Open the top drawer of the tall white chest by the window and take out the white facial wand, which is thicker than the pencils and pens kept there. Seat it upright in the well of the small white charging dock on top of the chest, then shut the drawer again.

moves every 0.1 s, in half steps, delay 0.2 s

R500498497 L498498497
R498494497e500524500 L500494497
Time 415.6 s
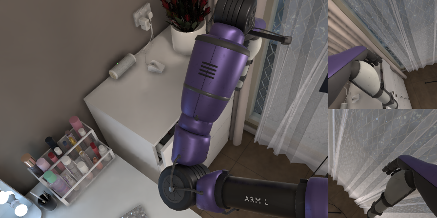C551 R730683390500600500543500590168t526482716i537682718m507683719r478684713l451681680e825619306 L555672431499600500458500409168t526518716i537318718m507317719r478316713l451319680e493677321

R498482497e496538501 L500484497e503474520
R498470497e491540502 L499468496e508466524
R499456498e488532501 L500454497e506452525
R499448496e486524501 L499446496e502440526
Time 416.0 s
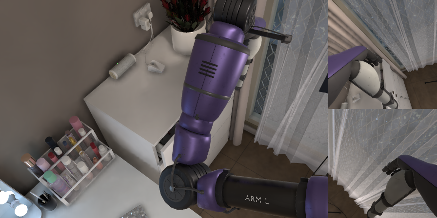C551 R730681390500600500543500590168t526482716i537682718m507683719r478684713l451681680e824622306 L555670430500600500457500409168t526518716i537318718m507317719r478316713l451319680e494677322

R498448497e486516501 L499444498e501438524
R498456497e487506500 L499450498e500440520
R498458497e487500500 L500456497e499442518
R496462495e489500498 L499462496e500446517
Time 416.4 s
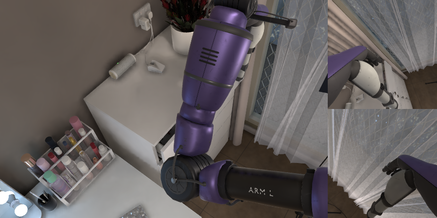C551 R731671390499600500543500590168t526482716i537682718m507683719r478684713l451681680e822625306 L555660430500600500458500409168t526518716i537318718m507317719r478316713l451319680e496669324

R498460497e489498498 L499458496e500446517
R498458497e488498497 L500456497e500444517
R498454497e486498498 L500454497e499440518
R496462495e485502496 L500458497e500444517
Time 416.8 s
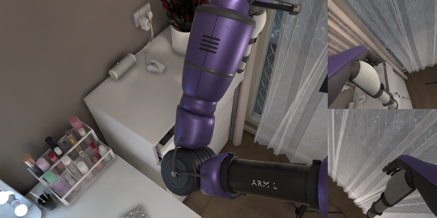C551 R730661390500600500543500590168t526482716i537682718m507683719r478684713l451681680e819624307 L555650430500600500458500409168t526518716i537318718m507317719r478316713l451319680e497661325

R498464497e482506496 L500460497e502448516
R498470497e481512494 L500466497e502452513
R498480497e480524493 L499478496e502464513
Re481532494 Le502478516
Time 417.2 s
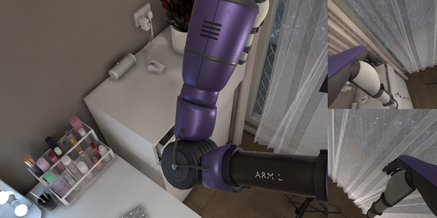C551 R730652390500600500543500590168t526481716i537682718m507683719r478684713l451681680e815624306 L555641431500600500457500409168t526518716i537318718m507317719r478316713l451319680e498653326

hold
hold
L499496498
hold
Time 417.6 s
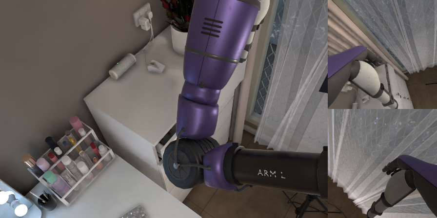C551 R730651390500600500543500590168t526481716i537682718m507683719r478684713l451681680e811628305 L555640430500600500458500409168t526518716i537318718m507317719r478316713l451319680e499651325

hold
Li501500500r500509501l500501500
Li503500500m502500500r500548497l502526510
Li504500500m503500500r502602459l508579502
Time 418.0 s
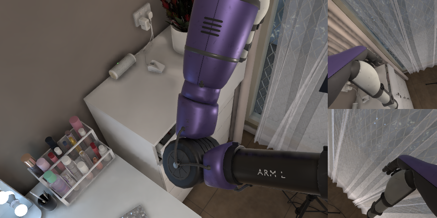C551 R730651390500600500543500590168t526481716i537682718m507683719r478684713l451681680e811628306 L555639430500600500457500409168t526518716i537318718m507317719r478316713l451319680e499651326

Lm503500500r504597415l513606459
Lm502500500r508549417l511576419
Lr503509456l506524433
Lr500500485l500498471
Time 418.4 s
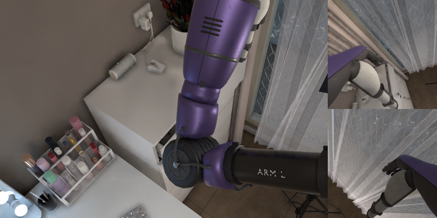C551 R730651390500600500543500590168t526481716i537682718m507683719r478684713l451681680e811628306 L555639430499600500458499409168t526519716i541318718m510317719r483429646l460425659e499651326

Lr500501492l501500494
L499504496501500502500t500494502i501510501m500507500r499500494l501500494
L498518494505502506500t500488502i501515501m500512500l501500494
L497542492511504514500t500489501i500513500m500512500
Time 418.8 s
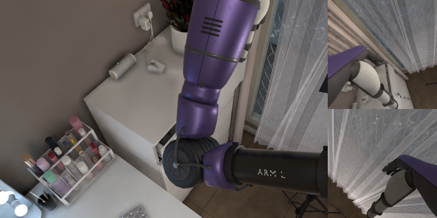C551 R730651390500600500543500590168t526481716i537682718m507683719r478684713l451681680e811628306 L555640431499600500458500409168t526519716i541318719m511317719r483430617l463433609e499651326

L494568492515504524500t500489500i500511500m500512500
L493588490519504528500t500491499i500512500m500512500
L494596489520506530500t500489500i500512500m500512500
L494598489521506532500t500488500i500512500m500512500
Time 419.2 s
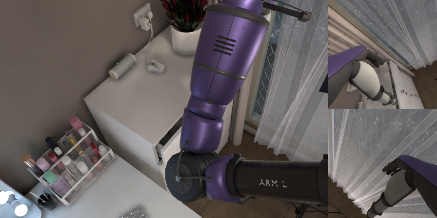C551 R730651390500600500543500590168t526481716i537682718m507683719r478684713l451681680e811628306 L553651430486599509456501410141t527503718i541338719m511334719r483430615l463432604e500657319

L496598491521506532500t500488500i500512500m500512500
L497598490521508532500t500489500i500512500m500512500
L498600491521508532500t500490500i500512500m500512500
L498602491520508530500t500490500i500512500m500512500
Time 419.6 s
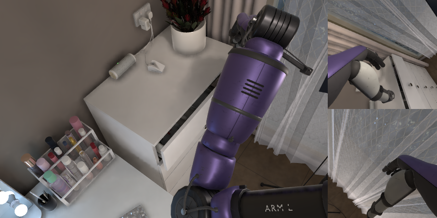C551 R730651390500600500543500590168t526481716i537682718m507683719r478684713l451681680e811628306 L550672430463590524453504412110t527488718i541354719m511350719r483430615l463432604e502668300

L501602492522508529500t500490500i500512500m500512500
L503602490522508529500t500490500i500512500m500512500
L503604490521510532500t500490500i500512500m500512500
L504604492521510532500t500490500i500512500m500512500
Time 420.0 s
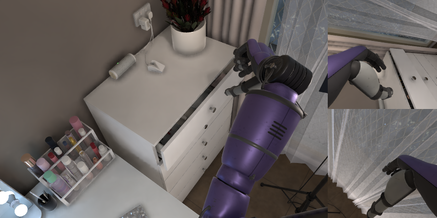C551 R730651390500600500543500590168t526481716i537682718m507683719r478684713l451681680e811628306 L549693430444574537449505414081t527475718i541370719m511366719r483430615l463432604e506675280

L508606494522510529500t500490500i500512500m500512500e557546450
L510604493520510527500t500489500i500512500m500512500
L510602493519510528500t500489500i500506500m500512500
L509596496518510527500t500489500i500504500m500505500
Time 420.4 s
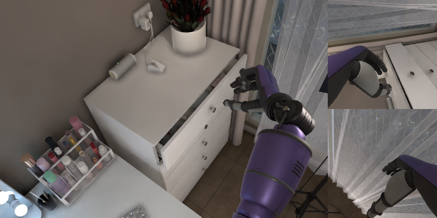C551 R730651390500600500543500590168t526481716i537682718m507683719r478684713l451681680e811628306 L549713431430551550445505417052t527463718i542386720m511382719r483430615l463432604e517684262

L510586497515510524500t499489500i500502500m500504500e582544479
L510578497514508522500t500499500e579540488
L510576497513506520500t500493498i499505499m500507498r500499498l500499498e576538498
L507576500512506519500t500495500i500500499m500501500r500499500l501500500e556532515
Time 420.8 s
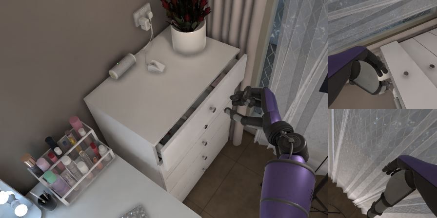C551 R730651390500600500543500590168t526481716i537682718m507683719r478684713l451681680e811628306 L550731431424529558440504420031t526449718i542392720m511391719r483430615l463432604e536695249

L505574504510506520500t500491498i500503499m500502499r500500499l501500499e511516542
L499572508509506518500t501486497i499505499m500505498r500499495l501499496e472504569
L484570525508506517500t500499500i500499500m501500500r500500501l500500501e470504587
L469564538505504514500t500497500i500500499m500501500r500500499l500500499e485510591
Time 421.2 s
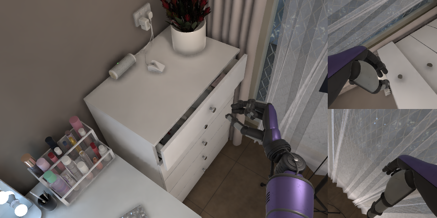C551 R731651390500600500543500590168t526481716i537682718m507683719r478684713l451681680e811628306 L552745432422510562437502422021t527442716i541395719m511395718r483430614l463432603e547700247

L468544537500502507500t499508502i501495501m500495502r500500504l500501503
L476522525496500501500
L487504510
L494500499
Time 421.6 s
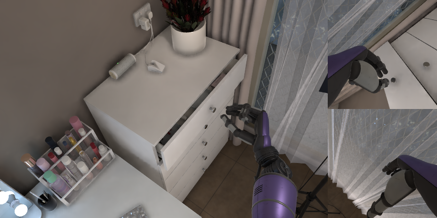C551 R730651390500600500543500590168t526481716i537682718m507683719r478684713l451681680e811628306 L547756439424498565435501424018t527439716i541395718m511395718r483430613l463431603e540699262

hold
hold
hold
hold
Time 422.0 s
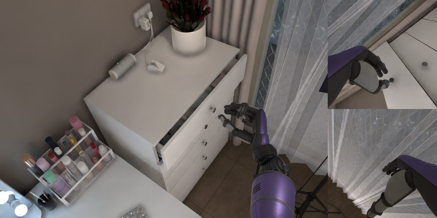C551 R730651390500600500543500590168t526481716i537682718m507683719r478684713l451681680e811628306 L545757440423500564436500423025t526444717i542393719m511393719r483429616l463432604e540699263

L499496496
L499496496
hold
hold
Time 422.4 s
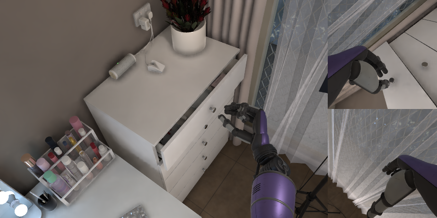C551 R730651390500600500543500590168t526481716i537682718m507683719r478684713l451681680e811628306 L545757440423500564436500423025t526444717i542393719m511393719r483429616l463432604e540699262

L496500501t500502500i500497500m500497500
L489502506
L478504514m500498500
L470506520
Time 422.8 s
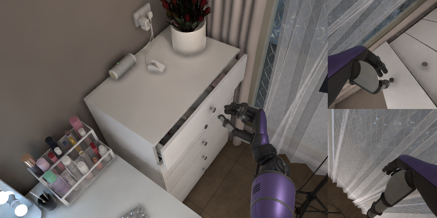C551 R730651390500600500543500590168t526481716i537682718m507683719r478684713l451681680e811628306 L545757440423500564436500423026t526444717i542392719m511392719r483429616l463432604e540699262

L464506522
L466506521
L472504519
L475502516
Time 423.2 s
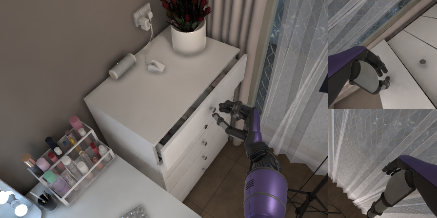C551 R730651390500600500543500590168t526481716i537682718m507683719r478684713l451681680e811628306 L538758445423500564436500423030t526445717i542390719m511390719r483429616l463432604e538699267

L480502513
L483500510
L489496508
L491496504
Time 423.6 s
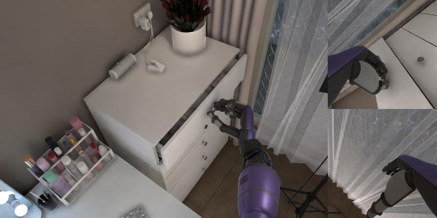C551 R730651390500600500543500590168t526481716i537682718m507683719r478684713l451681680e811628306 L534759449423500564436500423030t526446717i542390719m511390719r483429616l463432604e535698271

Lt500501501
L496498501
hold
Lt500495500i500504500m500505500
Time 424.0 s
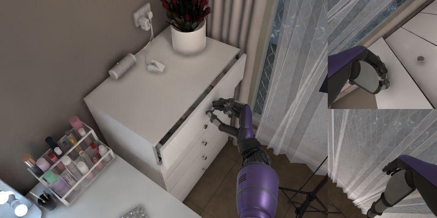C551 R730651390500600500543500590168t526481716i537682718m507683719r478684713l451681680e811628306 L533759450423500564436500423030t526445717i542390719m511390719r483429616l463432604e535697272

hold
Lt500499500i500504500m500505500
Li500504500m500505500
Li500504500m500505500
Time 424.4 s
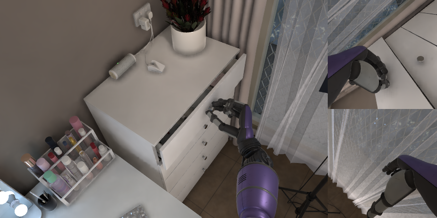C551 R730651390500600500543500590168t526481716i537682718m507683719r478684713l451681680e811628306 L532759450423500564436500423024t526444718i542393719m511394719r483429616l463432604e535697272

Li500504500m500505500
Li500504500m500500499
Li500504500m500499499
Li500501500
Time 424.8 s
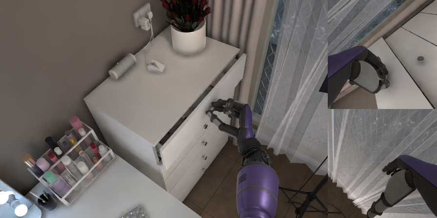C551 R730651390500600500543500590168t526481716i537682718m507683719r478684713l451681680e811628306 L533759450423500564436500423021t526445718i542398719m511398720r483429616l463432604e535697272

Lt501487497i499504498m500508498r500500498l501500498
Lt502476493i498509496m499513495r500500495l501499495
Lt503467489i497514495m499516493r500500495
Lr500500495l501499496
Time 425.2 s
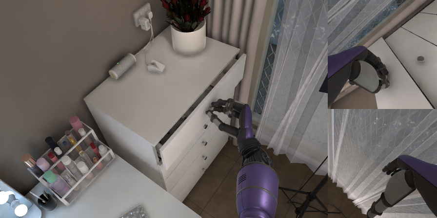C551 R730651390500600500543500590168t526481716i537682718m507683719r478684713l451681680e811628306 L532759450423500564436500423018t526443718i542400719m511399719r483429614l463432603e535697272

Lm499515493r500500495l501499496
Lt503470490r500499495l501499496
Lr500499495l501499496
Li497514495r499499495l500499496
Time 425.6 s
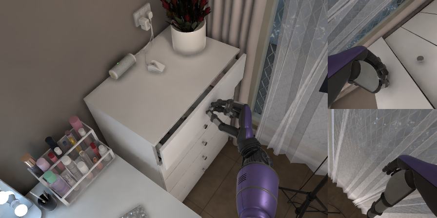C551 R730651390500600500543500590168t526481716i537682718m507683719r478684713l451681680e811628306 L532759450423501564436500423015t526441717i542400719m510400719r483430607l463430597e535697272

L502498499
L505498494r499499496l500499496
L510498487
L519498478r500498497l500499497
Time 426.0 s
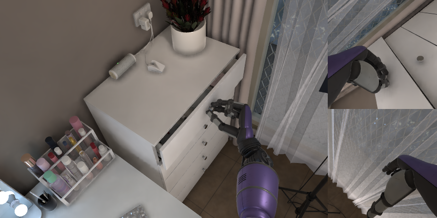C551 R730651390500600500543500590168t526481716i537682718m507683719r478684713l451681680e811628306 L532759450423500564436500423015t526441717i542400719m510400719r483429602l462429592e535698272

L532498466
L548498454r499497498l500499499
L559498446
L564498442
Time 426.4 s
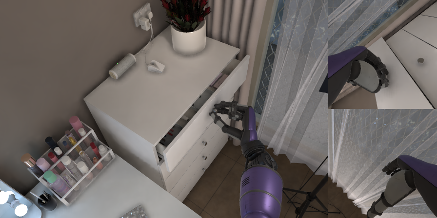C551 R730651390500600500543500590168t526481716i537682718m507683719r478684713l451681680e811628306 L537759445423501564436500423015t526440717i542400719m510399719r483427599l462427589e536698269

L564498442
L562498443
L562498443e548518477
L562498443
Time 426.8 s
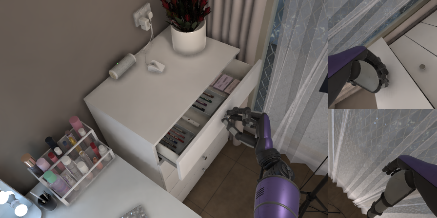C551 R730651390500600500543500590168t526481716i537682718m507683719r478684713l451681680e811628306 L548759436423501564436500423015t526440717i542400719m510399719r482426598l461427589e541699260

L562498443
L562498443
L556498448
L548498454t502472490i496516494r500499499e530512497
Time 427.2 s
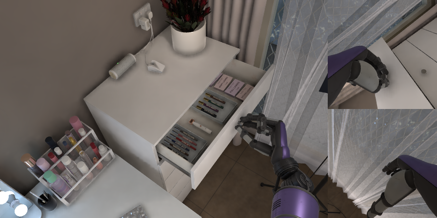C551 R730651390500600500543500590168t526481716i537682718m507683719r478684713l451681680e811628306 L563759423423501564436500423015t527440717i542400719m510399719r482426598l461427589e548701251

L540498463e508508514
L528498471e501506522
L519498478e509508518
L514498485
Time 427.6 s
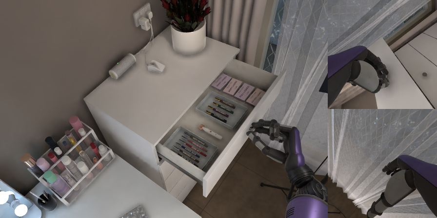C551 R730651390500600500543500590168t526481716i537682718m507683719r478684713l451681680e811628306 L573759415423501564436500423015t526440717i542400719m510399719r482425598l461427589e550701247

L510498487
hold
Lt503471490i497515495
L510498487
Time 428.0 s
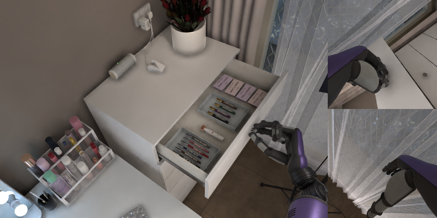C551 R730651390500600500543500590168t526481716i537682718m507683719r478684713l451681680e811628306 L574759414423500564436500423015t527440717i542399719m510399720r482425598l461427589e550701247

hold
L510498490t501486495i498508497m500508496
L508498497t500501500i500501500m500501500l500500501
L506498498t500502500i500499500m500499500l500500501
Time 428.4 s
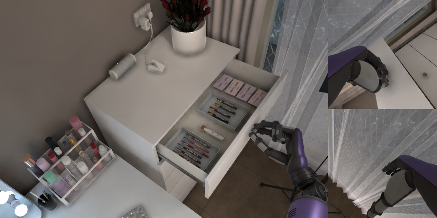C551 R730651390500600500543500590168t526481716i537682718m507683719r478684713l451681680e811628306 L574759414423500564436500423015t527439717i542398720m510398720r482425598l461427589e550701247

Lt500502500i500497500m500497500l501500500
Lt500502499i499496499m500496499l501500500
Lt500507500i500490500m500490500r500501503l501501503
Lt500509500i500491500m500491500r501506506l502504508
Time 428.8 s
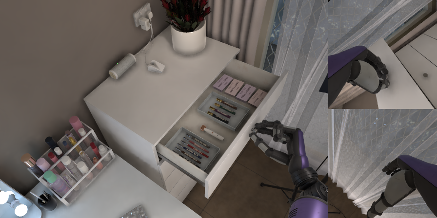C551 R730651390500600500543500590168t526481716i537682718m507683719r478684713l451681680e811628306 L575759414423500564436500423022t527444717i542396720m510396720r482425598l461427589e550701247

Lt500505501m501494500r500503510l501502505
Lt500500501r500501506l501502508
Lr500501504l501501507
Lr500500504l501501507
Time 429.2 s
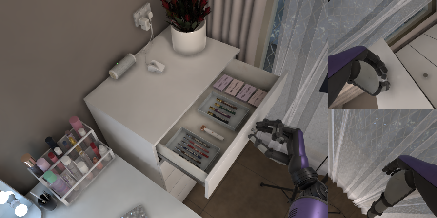C551 R730651390500600500543500590168t526481716i537682718m507683719r478684713l451681680e811628306 L575759414423500564436500423039t527451717i542387720m511387720r483429606l462430595e550701247

L497500500r500500504l501500503
Lr500500504l501500502
Lr500500504
Lr500500504
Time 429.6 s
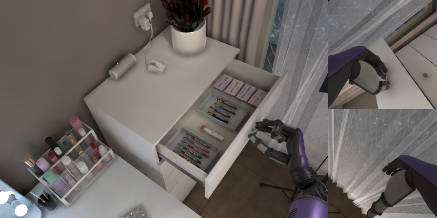C551 R730651390500600500543500590168t526481716i537682718m507683719r478684713l451681680e811628306 L575759414423500564436500423037t527450718i542386720m511387719r483429611l462431603e550701247

hold
L502498496
L514496485499500498500
L522490469496502495500t499495500i500505500m500505500
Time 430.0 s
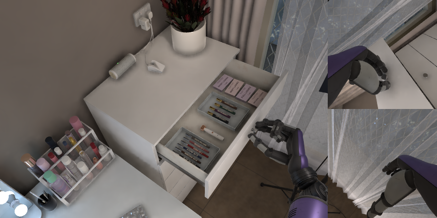C551 R730651390500600500543500590168t526481716i537682718m507683719r478684713l451681680e811628306 L575759414423500564436500423037t527450718i542386720m511387719r483430615l463431604e550701247

L506474445489506488500t499494500i500506500
L480456427484510482500t500499500i499502500m500501500
L451442424480512477500t501493498i499504499m500503499r500500498l500500499
L436436435480510477500t500499500i500501500m500501500r499500500l500500501e414426442
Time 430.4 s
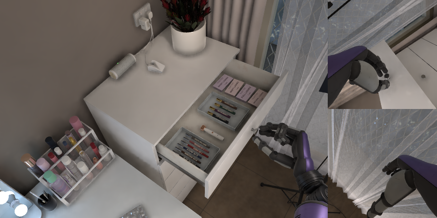C551 R731651390500600500543500590168t526481716i537682718m507683719r478684713l451681680e811628306 L577756406425509566434498425028t526445718i542391720m511391720r483429616l463431604e549698240

L445432456482506479500t500494499i500504499m500504499r500500499l500500499e416436475
L461434474481502482500t500492498i499504499m500504498r500500495l501499496e423450508
L470436487481498482500t500501500i500500501m500500501r500500501l501500501e423458540
L475438496481496482500i500498501m500498501e415458566
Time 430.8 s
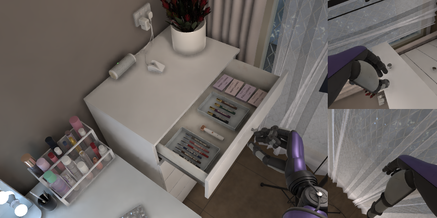C551 R730651390500600500543500590168t526481716i537682718m507683719r478684713l451681680e811628306 L567744394435534568428498431021t527441717i541394719m511394719r483430614l462431603e528679224

L475440504481496482500m500498501l500501503e409456586
L471446512480498480500
L467452520479496478500
L462460529477496480500
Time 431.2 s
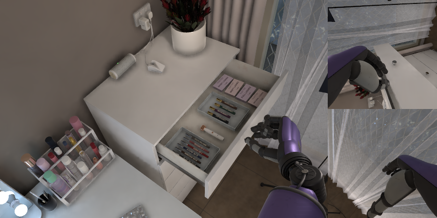C551 R730651390500600500543500590168t526481716i537682718m507683719r478684713l451681680e811628306 L563732393442555560427498432024t526443717i541393720m511393719r483430616l463432605e506663232

L455466536477496480500
L446474545479494478500
L441480554478494477500
L442484556479494478500
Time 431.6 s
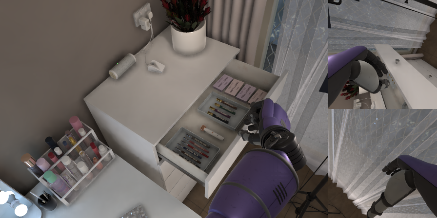C551 R730651390500600500543500590168t526481716i537682718m507683719r478684713l451681680e811628306 L556725399453574548427498432024t526443717i541393720m511393719r483430616l463432605e486642250

L450486553481494482500
L456490545484494485500e484464589
L457490542485494486500e496494571
L449500528482494486500e499496566
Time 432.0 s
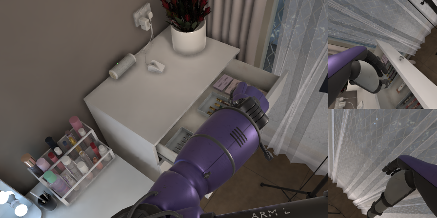C551 R730651390500600500543500590168t526481716i537682718m507683719r478684713l451681680e811628306 L546724409465587534428499430024t526443717i541393720m511393719r483430616l463432605e475619268

L448502527484494485500e501496564
L455500526485496486500e502506559
L466496525490496490500e506520555
L487490522498496494500e506522545
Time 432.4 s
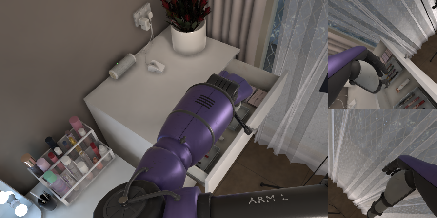C551 R730651390500600500543500590168t526481716i537682718m507683719r478684713l451681680e811628306 L537722419478596519430498429024t526443717i541393720m511393719r483430616l463432605e474615277

Le504508542
L502496499
hold
hold
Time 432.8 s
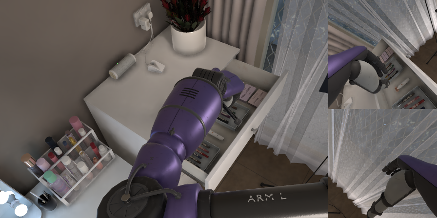C551 R730651390500600500543500590168t526481716i537682718m507683719r478684713l451681680e811628306 L534722422482597515431498428024t527443717i541393720m511393719r483430616l463432605e474618280

hold
L499498498e502502536
Le506520528
Le510534527
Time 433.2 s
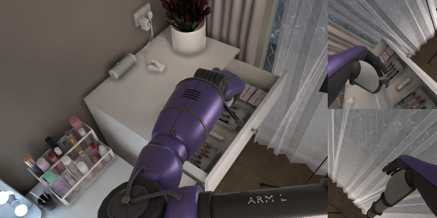C551 R730651390500600500543500590168t526481716i537682718m507683719r478684713l451681680e811628306 L534722422481597516431498428024t526443717i541393720m511393719r483430616l463432605e474618279

Le512540526
Le514540525
Le515540526
Le516542525
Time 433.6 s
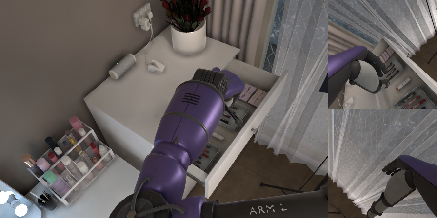C551 R730651390500600500543500590168t526481716i537682718m507683719r478684713l451681680e811628306 L534722422481597515431498428024t526443717i541393720m511393719r483430616l463432605e476626277

Le516544525
Le519546526
Le520546527
Le522546529
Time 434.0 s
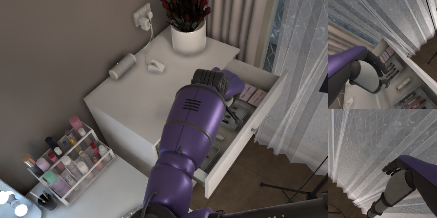C551 R730651390500600500543500590168t526481716i537682718m507683719r478684713l451681680e811628306 L534721422481597516431498428024t526443717i541393720m511393719r483430616l463432605e480636274

Le523546528
Le518534531
L500498497
hold
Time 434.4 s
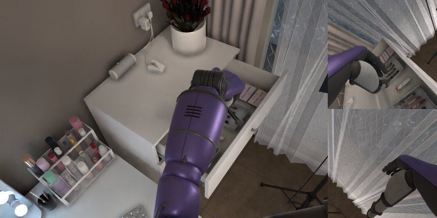C551 R730651390500600500543500590168t526481716i537682718m507683719r478684713l451681680e811628306 L534722422481597516431498428024t526443717i541393720m511393719r483430616l463432605e485647272

hold
L499502498499500498500t500501500i500499500m500499500
L494516502496502495500t500503500i500497500m500498500
L489536506494504492500m500498500
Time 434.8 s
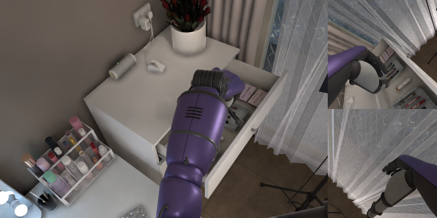C551 R730651390500600500543500590168t526481716i537682718m507683719r478684713l451681680e811628306 L534722422481597516431498428024t526443717i541393720m511393719r483430616l463432605e487649272

L482564513490506487500
L476586518488506484500
L471596522487506482500
L473596520488506484500
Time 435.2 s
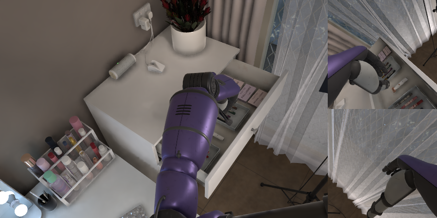C551 R730651390500600500543500590168t526481716i537682718m507683719r478684713l451681680e811628306 L532730424487598511429498430029t526446717i541390720m511391719r483430616l463432605e486649277

L476588515492506486500
L483578510494504489500
L489558506498500494500
L492538503500498497500
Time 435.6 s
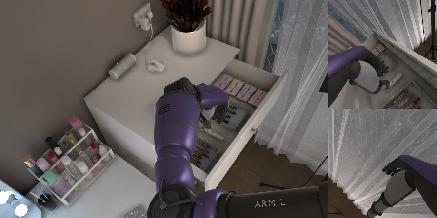C551 R730651390500600501543500590168t526481716i537682718m507683719r478684713l451681680e811628305 L527753428501600499424500436030t526446717i541390720m511391719r483430616l463432605e490653291

L496516498
L499504496502500503500
L500498497502500503500
L500498497
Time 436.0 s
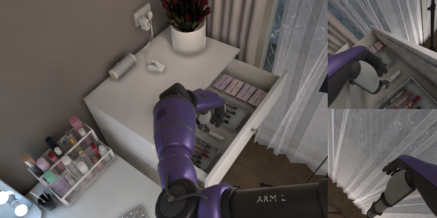C551 R730651390500600500543500590168t526481716i537682718m507683719r478684713l451681680e811628306 L526760429504600497423501436030t526446717i541390720m511391719r483430616l463432605e494658297

L500500497
L498506497
L498514497
L496528495
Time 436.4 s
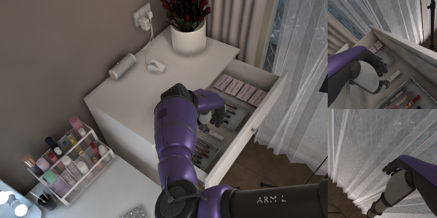C551 R730651390500600500543500590168t526481716i537682718m507683719r478684713l451681680e811628306 L526760429503600497423501436030t526446717i541390720m511391719r483430616l463432605e494658296

L498536494
L498534494
L499524496
L499514496
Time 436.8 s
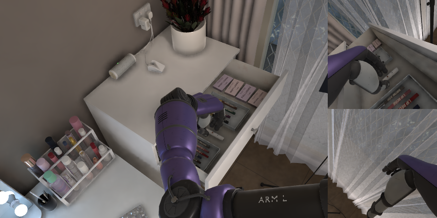C551 R730651390500600500543500590168t526481716i537682718m507683719r478684713l451681680e811628306 L526767429504600497423501436030t526446717i541390720m511391719r483430616l463432605e496660297

L499508496
L499506496
hold
Lt500495500i500506500m500505500
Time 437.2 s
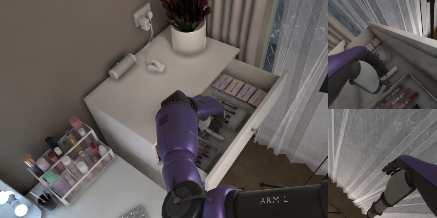C551 R730651390500600500543500590168t526481716i537682718m507683719r478684713l451681680e811628306 L526770429503600498423501436030t527446717i541390720m511391719r483430616l463432605e497662297

hold
Li500506500m500505500
Lt500494500i500506500m500505500
Li500506500m500505500
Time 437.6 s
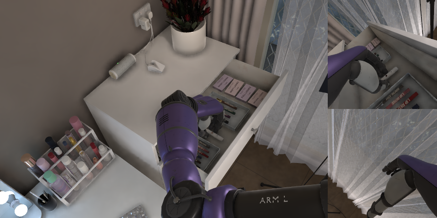C551 R730651390500600500543500590168t526481716i537682718m507683719r478684713l451681680e811628306 L525770428503600497423500436024t527445718i541395720m511395719r483430616l463432605e497662297

Lt500493499i500506499m500505500
Lt499492499i500507499m500505500
Lt500497499i500501500m500505500
Lt500496499i500501500m500501500
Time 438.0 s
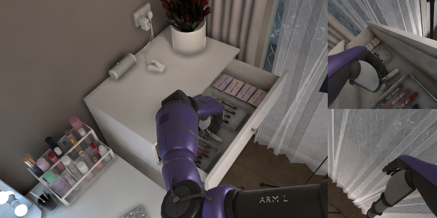C551 R730651390500600500543500590168t526481716i537682718m507683719r478684713l451681680e811628306 L525770428502600497423500436015t527442718i541402720m511401719r483430616l463432605e497661297

Lt500491498i499502499m500501499r500500498l501500498
Lt501485496i499505498m500503498r500500495l501499495
Lt501483495i499506497m499505497r500500495
Lr500500495l501499496
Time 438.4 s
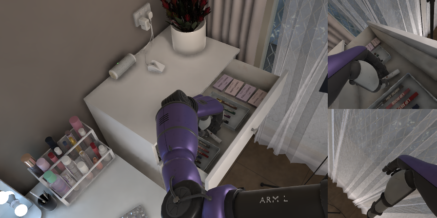C551 R730651390500600500543500590168t526481716i537682718m507683719r478684713l451681680e811628306 L525770428502600497423500436013t527442718i541403720m511403719r483430615l463432603e497662297

Lt501484496i499507498m499506498r500499495l501499496
Lm500506498r500499495l501499496
L500506497r500499495l501499496
Lm500506497r500499495l500499496
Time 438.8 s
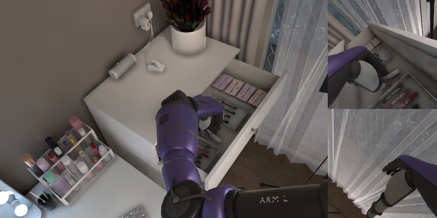C551 R730651390500600500543500590168t526481716i537682718m507683719r478684713l451681680e811628306 L525770428502600497423500436011t527440718i542403719m511403719r483430609l463430598e497662297

L500504497
L500500497r499499496l500499496
L501486494
L502466493r499498497l500499497
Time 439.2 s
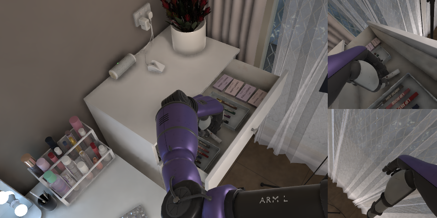C551 R730651390500600500543500590168t526481716i537682718m507683719r478684713l451681680e811628306 L526770429503600497423500436011t527440718i542404719m511403719r483429602l463429592e497662297

L506438491502498503500
L510410490506496511500r500497498l500499499
L513396490508494517500e459440488
L513390490509494518500
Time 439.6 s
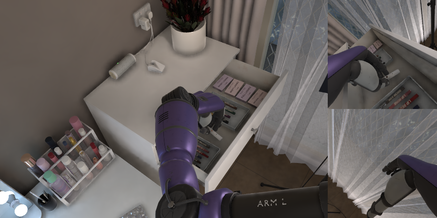C551 R730651390500600500543500590168t526481716i537682718m507683719r478684713l451681680e811628306 L526760428500600499424500435011t527440718i542403720m511403719r482427599l462427589e494659294

L513392490509494518500
L512394493509494518500
L505400504508494521500
L494408522509492526500
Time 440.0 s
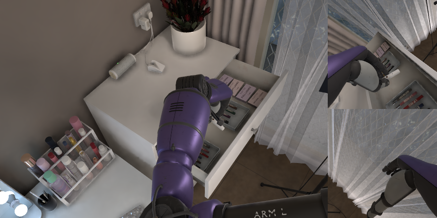C551 R730651390500600500543500590168t526481716i537682718m507683719r478684713l451681680e811628306 L527736427485598508429495429011t527440718i542403720m511403719r483425598l461427589e486647283

L478422541509492528500
L466442555513490530500
L458456564516490531500
L454462565516490531500
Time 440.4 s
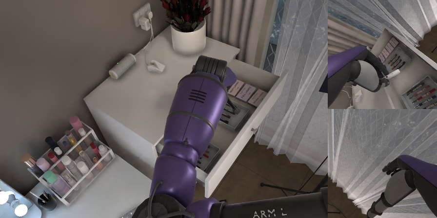C551 R730651390500600500543500590168t526481716i537682718m507683719r478684713l451681680e811628306 L523717433464592515437488424011t527440718i542403720m511403719r483425598l461427589e483642282

L453458568517490532500
L453462568517490532500
L451466572520492533500
L448470574520492533500
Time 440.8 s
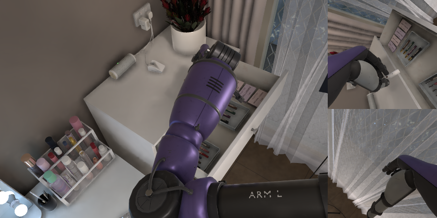C551 R730651390500600500543500590168t526481716i537682718m507683719r478684713l451681680e811628306 L512709446445581519446483417011t527440718i542403720m511403719r483425598l461427589e483639293

L448476574518492531500
L445482574520494530500e517474592
L447488570518496527500e516468588
L453490558517498522500e521484574
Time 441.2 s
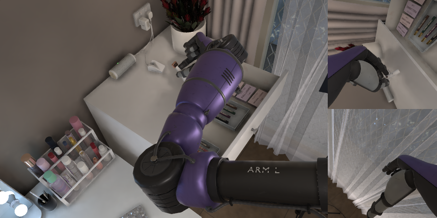C551 R730651390500600501543500590168t526481716i537682718m507683719r478684713l451681680e811628306 L499702465423561521461481410011t527440718i542403720m511403719r483425598l461427589e485636309

L457490550514500519500
L459494548513500518500
L458494551512500516500
L460496553512500516500i498508497r499499499e558582534
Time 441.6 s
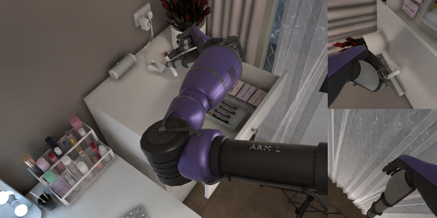C551 R730651390500600500543500590168t526481716i537682718m507683719r478684713l451681680e811628306 L490700477413546520469483407011t527440718i542403720m511403719r483425598l461427589e488633322

L459496556513500518500e576608531
L457500560516500521500e596618538
L452498566516498525500e604602552
L454510565516498525500e612588559
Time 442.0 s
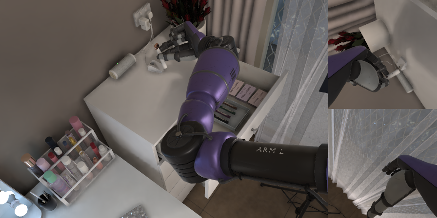C551 R730651390500600500543500590168t526481716i537682718m507683719r478684713l451681680e811628306 L480699490407532518476485404011t527440718i542404719m511403719r482425598l461427589e498647329

L458528557515500524500e606566561
L472536539513504520500e582538553
L486528518508508514500e552520536
L495516504e528508521
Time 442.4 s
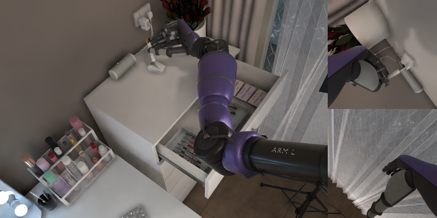C551 R730651390500600501543500590168t526481716i537682718m507683719r478684713l451681680e811628306 L469700504402515513486491401011t526440718i542404719m511403719r482425598l461427589e519664340

L498506497501508502500e518502517
hold
hold
hold
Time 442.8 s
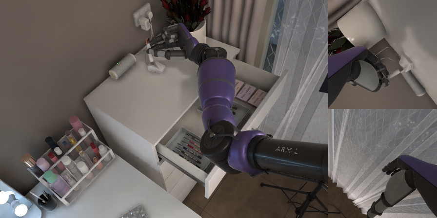C551 R730651390500600500543500590168t526481716i537682718m507683719r478684713l451681680e811628306 L467704507401507515484494401011t526440718i542404719m511403719r482425598l461427589e524667342

hold
L498496494
L500496493
hold
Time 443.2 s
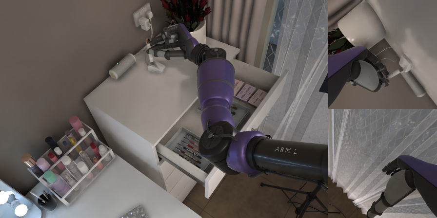C551 R730651390500600500543500590168t526481716i537682718m507683719r478684713l451681680e811628306 L467704507402508516483494402011t526440718i542404719m511403719r482425598l461427589e523666341

L498498494
hold
hold
L496500495504500499500
L496504495507502500500
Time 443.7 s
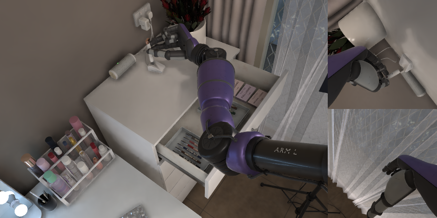C551 R730651390500600500543500590168t526481716i537682718m507683719r478684713l451681680e811628306 L467704507402508517483494402011t526440718i542404719m511403719r482425598l461427589e522666341

L496512495509502498500
L496516495512502499500
L498518494507502500500
L500520493503502500500
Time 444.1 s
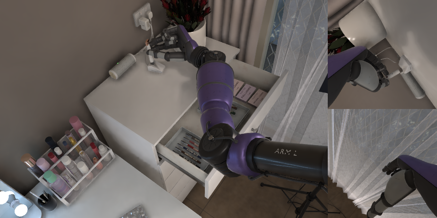C551 R730651390500600500543500590168t526481716i537682718m507683719r478684713l451681680e811628306 L466706507402508518482500402011t526440718i542404719m511403719r482425598l461427589e523667340

L501518492
L504520489
L506522491
L504524492
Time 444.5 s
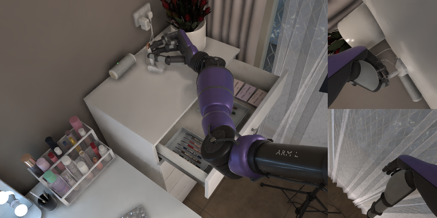C551 R730651390500600500543500590168t526481716i537682718m507683719r478684713l451681680e811628306 L467710507402508519481502402011t526440718i542404719m511403719r482425598l461427589e524669340

L501520492i498506498
L501512494
L499500496
hold
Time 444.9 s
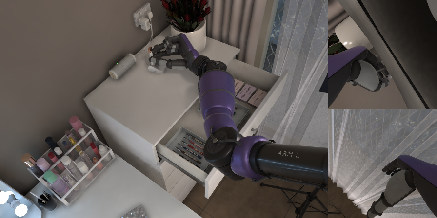C551 R730651390500600500543500590168t526481716i537682718m507683719r478684713l451681680e811628306 L468715506402507519481502402011t526440718i541404719m511403719r482425598l461427589e526671339

hold
hold
hold
Lt501488497i499505498m500505498
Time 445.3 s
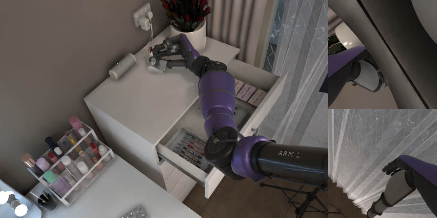C551 R730651390500600500543500590168t526481716i537682718m507683719r478684713l451681680e811628306 L468715506402507519481502402011t526440718i541403719m511403719r482425598l461427589e526671340

Lt500496499i500502499m500502499
Lt500501500i500499500m500499500l500500501
Lt500502500i500498500m500498500l500500501
Lt500503500i500496500m500497500l501500500
Lt500504500i500495500m500496500l501500500
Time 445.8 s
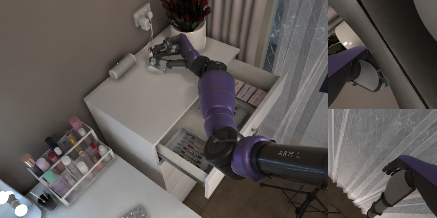C551 R730651390500600500543500590168t526481716i537682718m507683719r478684713l451681680e811628306 L468715506402507519481502402012t526441718i541403719m511402719r482425598l461427589e526671340

Lt500509499i500487500m500488500r500503507l501503506
Lt500505499r500502506l501502506
Lr500503511l501502505
Lr500501507l502503506
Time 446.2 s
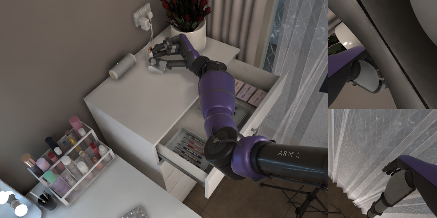C551 R730651390500600500543500590168t526481716i537682718m507683719r478684713l451681680e811628306 L468716506402508519481502402025t526446718i541396719m511395719r482426599l461428591e526671340

Lr500499506l502503506
Lr501500504l501502505
Lt500499500r501500504l500500503
Lr500501503l501500503
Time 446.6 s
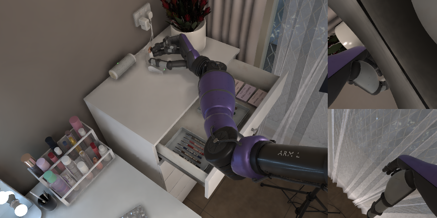C551 R730651390500600500543500590168t526481716i537682718m507683719r478684713l451681680e811628306 L468715506402508519481502402035t526449717i541388719m511388719r482428610l463432599e526671340

Lr499501502
hold
Lr500501501
L501498494l500499501
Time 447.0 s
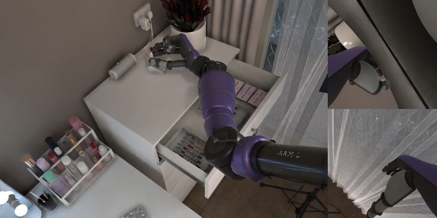C551 R730651390500600500543500590168t526481716i537682718m507683719r478684713l451681680e811628306 L468715506402508519481502402034t526448717i541388719m511388719r482429615l463432604e526671340

L510494493
L523492490
L542486486
L556484478
L563486460499502498500
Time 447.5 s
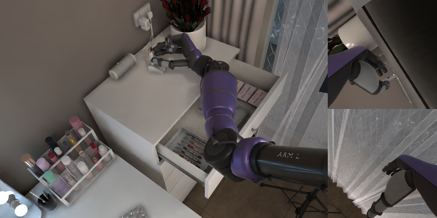C551 R730651390500600500543500590168t526481716i537682718m507683719r478684713l451681680e811628306 L472715505402508520480502402034t526448717i541388719m511388719r483430616l463431605e526672339

L563492440498504497500e494514472
L556500421496506495500e473502460
L550504410496506495500e469500456
L548508404495504494500e476504451
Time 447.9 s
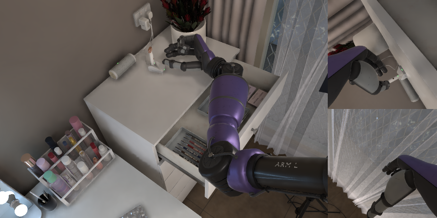C551 R730651390500600500543500590168t526481716i537682718m507683719r478684713l451681680e811628306 L485713498403511523477501403034t526448717i541388719m511388719r483430616l463431605e521674330

L550510403495504494500
L550508403495502494500
L549510401495502494500
L548510401495502494500e496510458
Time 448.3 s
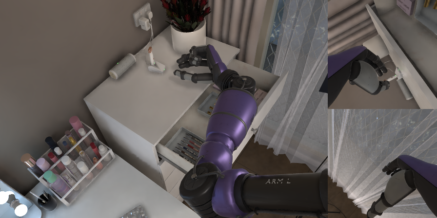C551 R730651390500600500543500590168t526481716i537682718m507683719r478684713l451681680e811628306 L500714477408519533466500406034t526448717i541388719m511388719r483430616l463431605e508670312

L549510401496502495500e498508461
L550510403495502496500e500510463
L551512402494504495500e502512463
L551512402495504494500e504510462
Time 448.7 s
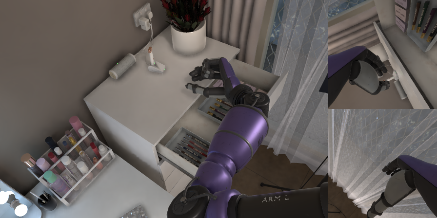C551 R730651390500600500543500590168t526481716i537682718m507683719r478684713l451681680e811628306 L512716456412527540459500409034t526448717i541388719m511388719r483430616l463431605e500666295

L551510402495504494500
L550508403494504495500
L551512402494504495500e505508466
L553510403495506494500e505506466
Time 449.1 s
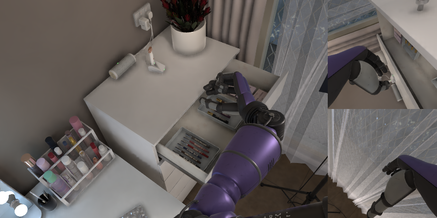C551 R730651390500600500543500590168t526481716i537682718m507683719r478684713l451681680e811628306 L525718436418534545451499413034t526448717i541388719m511388719r483430616l463431605e495662279

L553510403495506494500e506506465
L555512404494506492500e509508468
L558514407495506494500t500498500i500503500m500504500e512512473
L561520412495506494500t500496500i500504500m500505500e516518478
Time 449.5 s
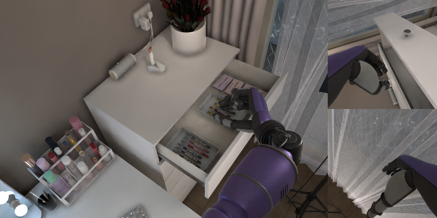C551 R730651390500600500543500590168t526481716i537682718m507683719r478684713l451681680e811628306 L536720418423540550445499416034t526448717i541388719m511388719r483430616l463431605e493658264

L566522418495506494500i500504500m500505500e520526483
L571528422492506493500t500496500i500503500e526534488
L570536427494506495500t501497499m499502499r500500499l500500499e531540492
L558560444496506495500t500499500m499500500r499500500l501500500e536548495
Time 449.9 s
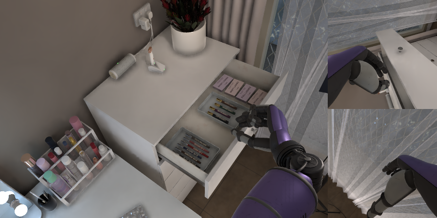C551 R730651390500600500543500590168t526481716i537682718m507683719r478684713l451681680e811628306 L552725398430546554439500421025t526444717i541392719m511394719r483430616l463431605e494656252

L538584464496504495500t500497499i500502499m500502499r500500499l501500499e538554501
L510596487t501491498i500505498m500505498r500500495l501499496e534550515
L489590506t500500501i500500501m500499501r500500501l500501500e523540528
L480562513t500501500i500499500m500499500r500500501l500500501
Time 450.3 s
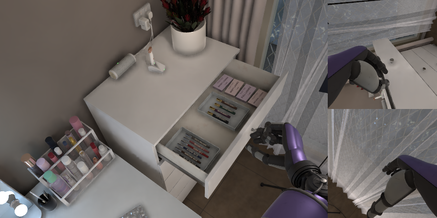C551 R730651390500600500543500590168t526481716i537682718m507683719r478684713l451681680e811628306 L564739388433549556436500423020t526441717i541395719m511395718r483430615l463431604e500662244

L480528513t499505502i500498501m500497501r500500503l500501503
L488506507
hold
hold
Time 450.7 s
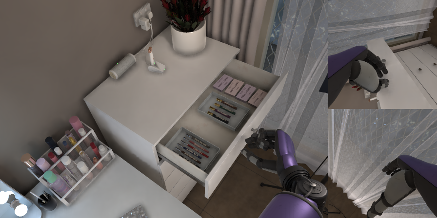C551 R730651390500600500543500590168t526481716i537682718m507683719r478684713l451681680e811628306 L560750391433549555436500423021t526441717i541394719m511395719r483430615l463432604e504666245

hold
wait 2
L499502498
hold
L499502498
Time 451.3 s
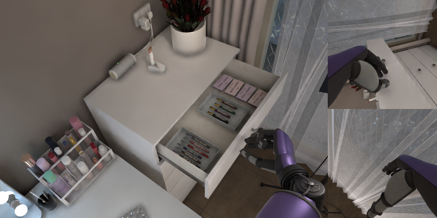C551 R730651390500600500543500590168t526481716i537682718m507683719r478684713l451681680e811628306 L560750391433550555436500423022t526442718i541394719m511394719r483430616l463432605e502665245

hold
hold
hold
L494498502
L486500508
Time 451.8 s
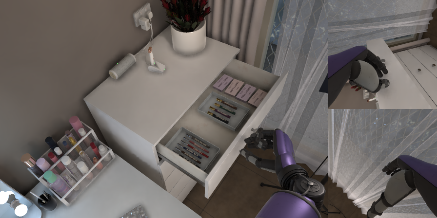C551 R730651390500600500543500590168t526481716i537682718m507683719r478684713l451681680e811628306 L560751391433550555436500423022t526442718i541394719m511394719r483430616l463432605e503666246

L474500519
L462500529
L444498542m500498501e478492554
L434498552e474486562
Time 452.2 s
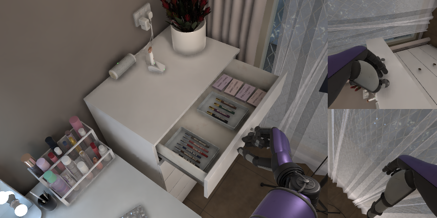C551 R730651390500600500543500590168t526481716i537682718m507683719r478684713l451681680e811628306 L557751394434550555436500423021t526442718i541394719m511395718r483430616l463432605e502665247

L429498556m500498502e476486561
L431498554m500497502e479488558
L431498552e482490556
L431498552e484492555
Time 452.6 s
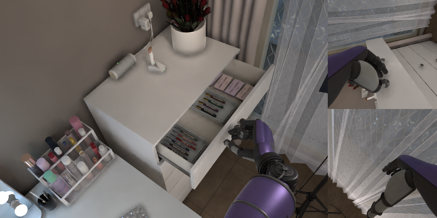C551 R730651390500600500543500590168t526481716i537682718m507683719r478684713l451681680e811628306 L545751403434551555436500423021t526442718i541394719m511396718r483430616l463432605e496659254

L432498553m501496502e485492556
L432498553e488492557
L434500552e490494557
L434500552e490494557
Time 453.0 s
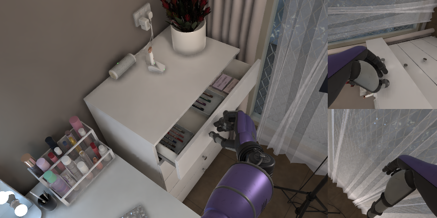C551 R730651390500600500543500590168t526481716i537682718m507683719r478684713l451681680e811628306 L531751415434551555436500423021t526442718i541394719m511395719r483430616l463432605e491654261

L436500551e490496557
L439498548m500496502e492496556
L450498537e496498551
L463498528
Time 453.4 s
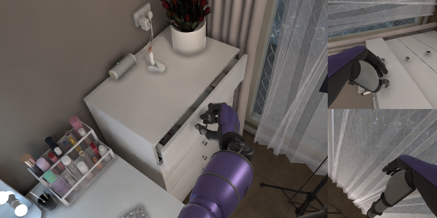C551 R730651390500600500543500590168t526481716i537682718m507683719r478684713l451681680e811628306 L516751428434550555436500423022t526442718i541394719m512394719r483430616l463432605e488651267

L473498520
L478498517m499497502
L480498513
L478498511
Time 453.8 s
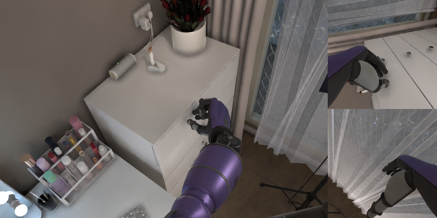C551 R730651390500600500543500590168t526481716i537682718m507683719r478684713l451681680e811628306 L509751434434551555436500423022t526442718i541394719m512394719r483430616l463432605e487650272

L477498512
R496498498
hold
Lm499494504
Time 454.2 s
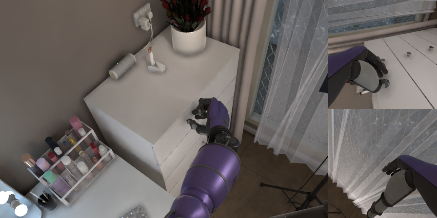C551 R731651390500600500543500590168t526481716i537682718m507683719r478684713l451681680e811628306 L508751435435551556435500424021t526442718i541394719m511395718r483430616l463432605e487649272

L479496508t500504499i500496500m499490504
L488494501t500512500i500488500m499479504
L504490492t500514500i500486500m498475504
L531482474m498474503e500502520
L557480452m499483502e500500513
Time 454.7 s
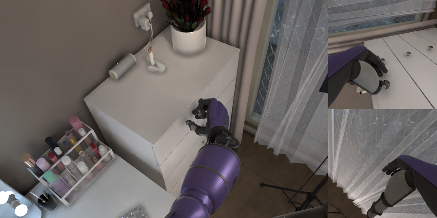C551 R730651390500600500543500590168t526481716i537682718m507683719r478684713l451681680e811628306 L508751434434550556435500424037t526450718i541386719m511387719r483430616l463432605e487649271

L570480440m501504499e502506503
L567480440m502511498e507514502
L551486454m501511498e507514510
L533492470m501506499
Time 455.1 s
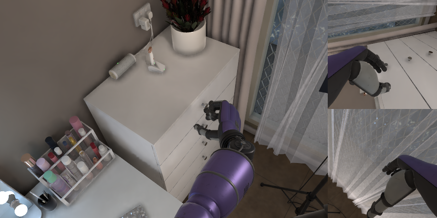C551 R731651390500600500543500590168t526481716i537682718m507683719r478684713l451681680e811628306 L520746424434551556436500423056t526457718i541380719m510370721r483430616l463432605e486648267

L515498484
hold
hold
hold
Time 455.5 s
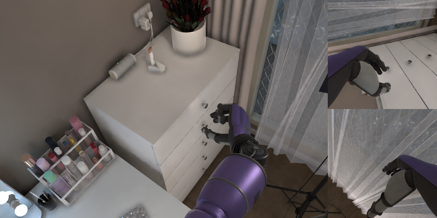C551 R730651390500600500543500590168t526481716i537682718m507683719r478684713l451681680e811628306 L526744419433550555436500423052t526457718i541380719m511379720r483430616l463432605e487649263

hold
hold
hold
hold
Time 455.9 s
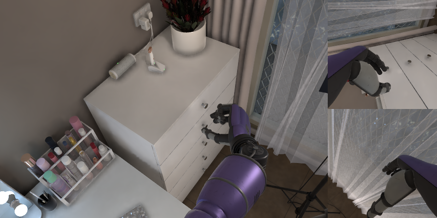C551 R730651390500600500543500590168t526481716i537682718m507683719r478684713l451681680e811628306 L526745419433550555436500423052t526457718i541380719m511379720r483430616l463432605e487649263

hold
hold
hold
hold
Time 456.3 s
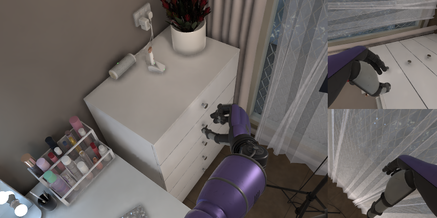C551 R730651390500600500543500590168t526481716i537682718m507683719r478684713l451681680e811628306 L526745419433550555436500423052t526457718i541380719m511379720r483430616l463432605e487649263

hold
hold
hold
hold
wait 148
done
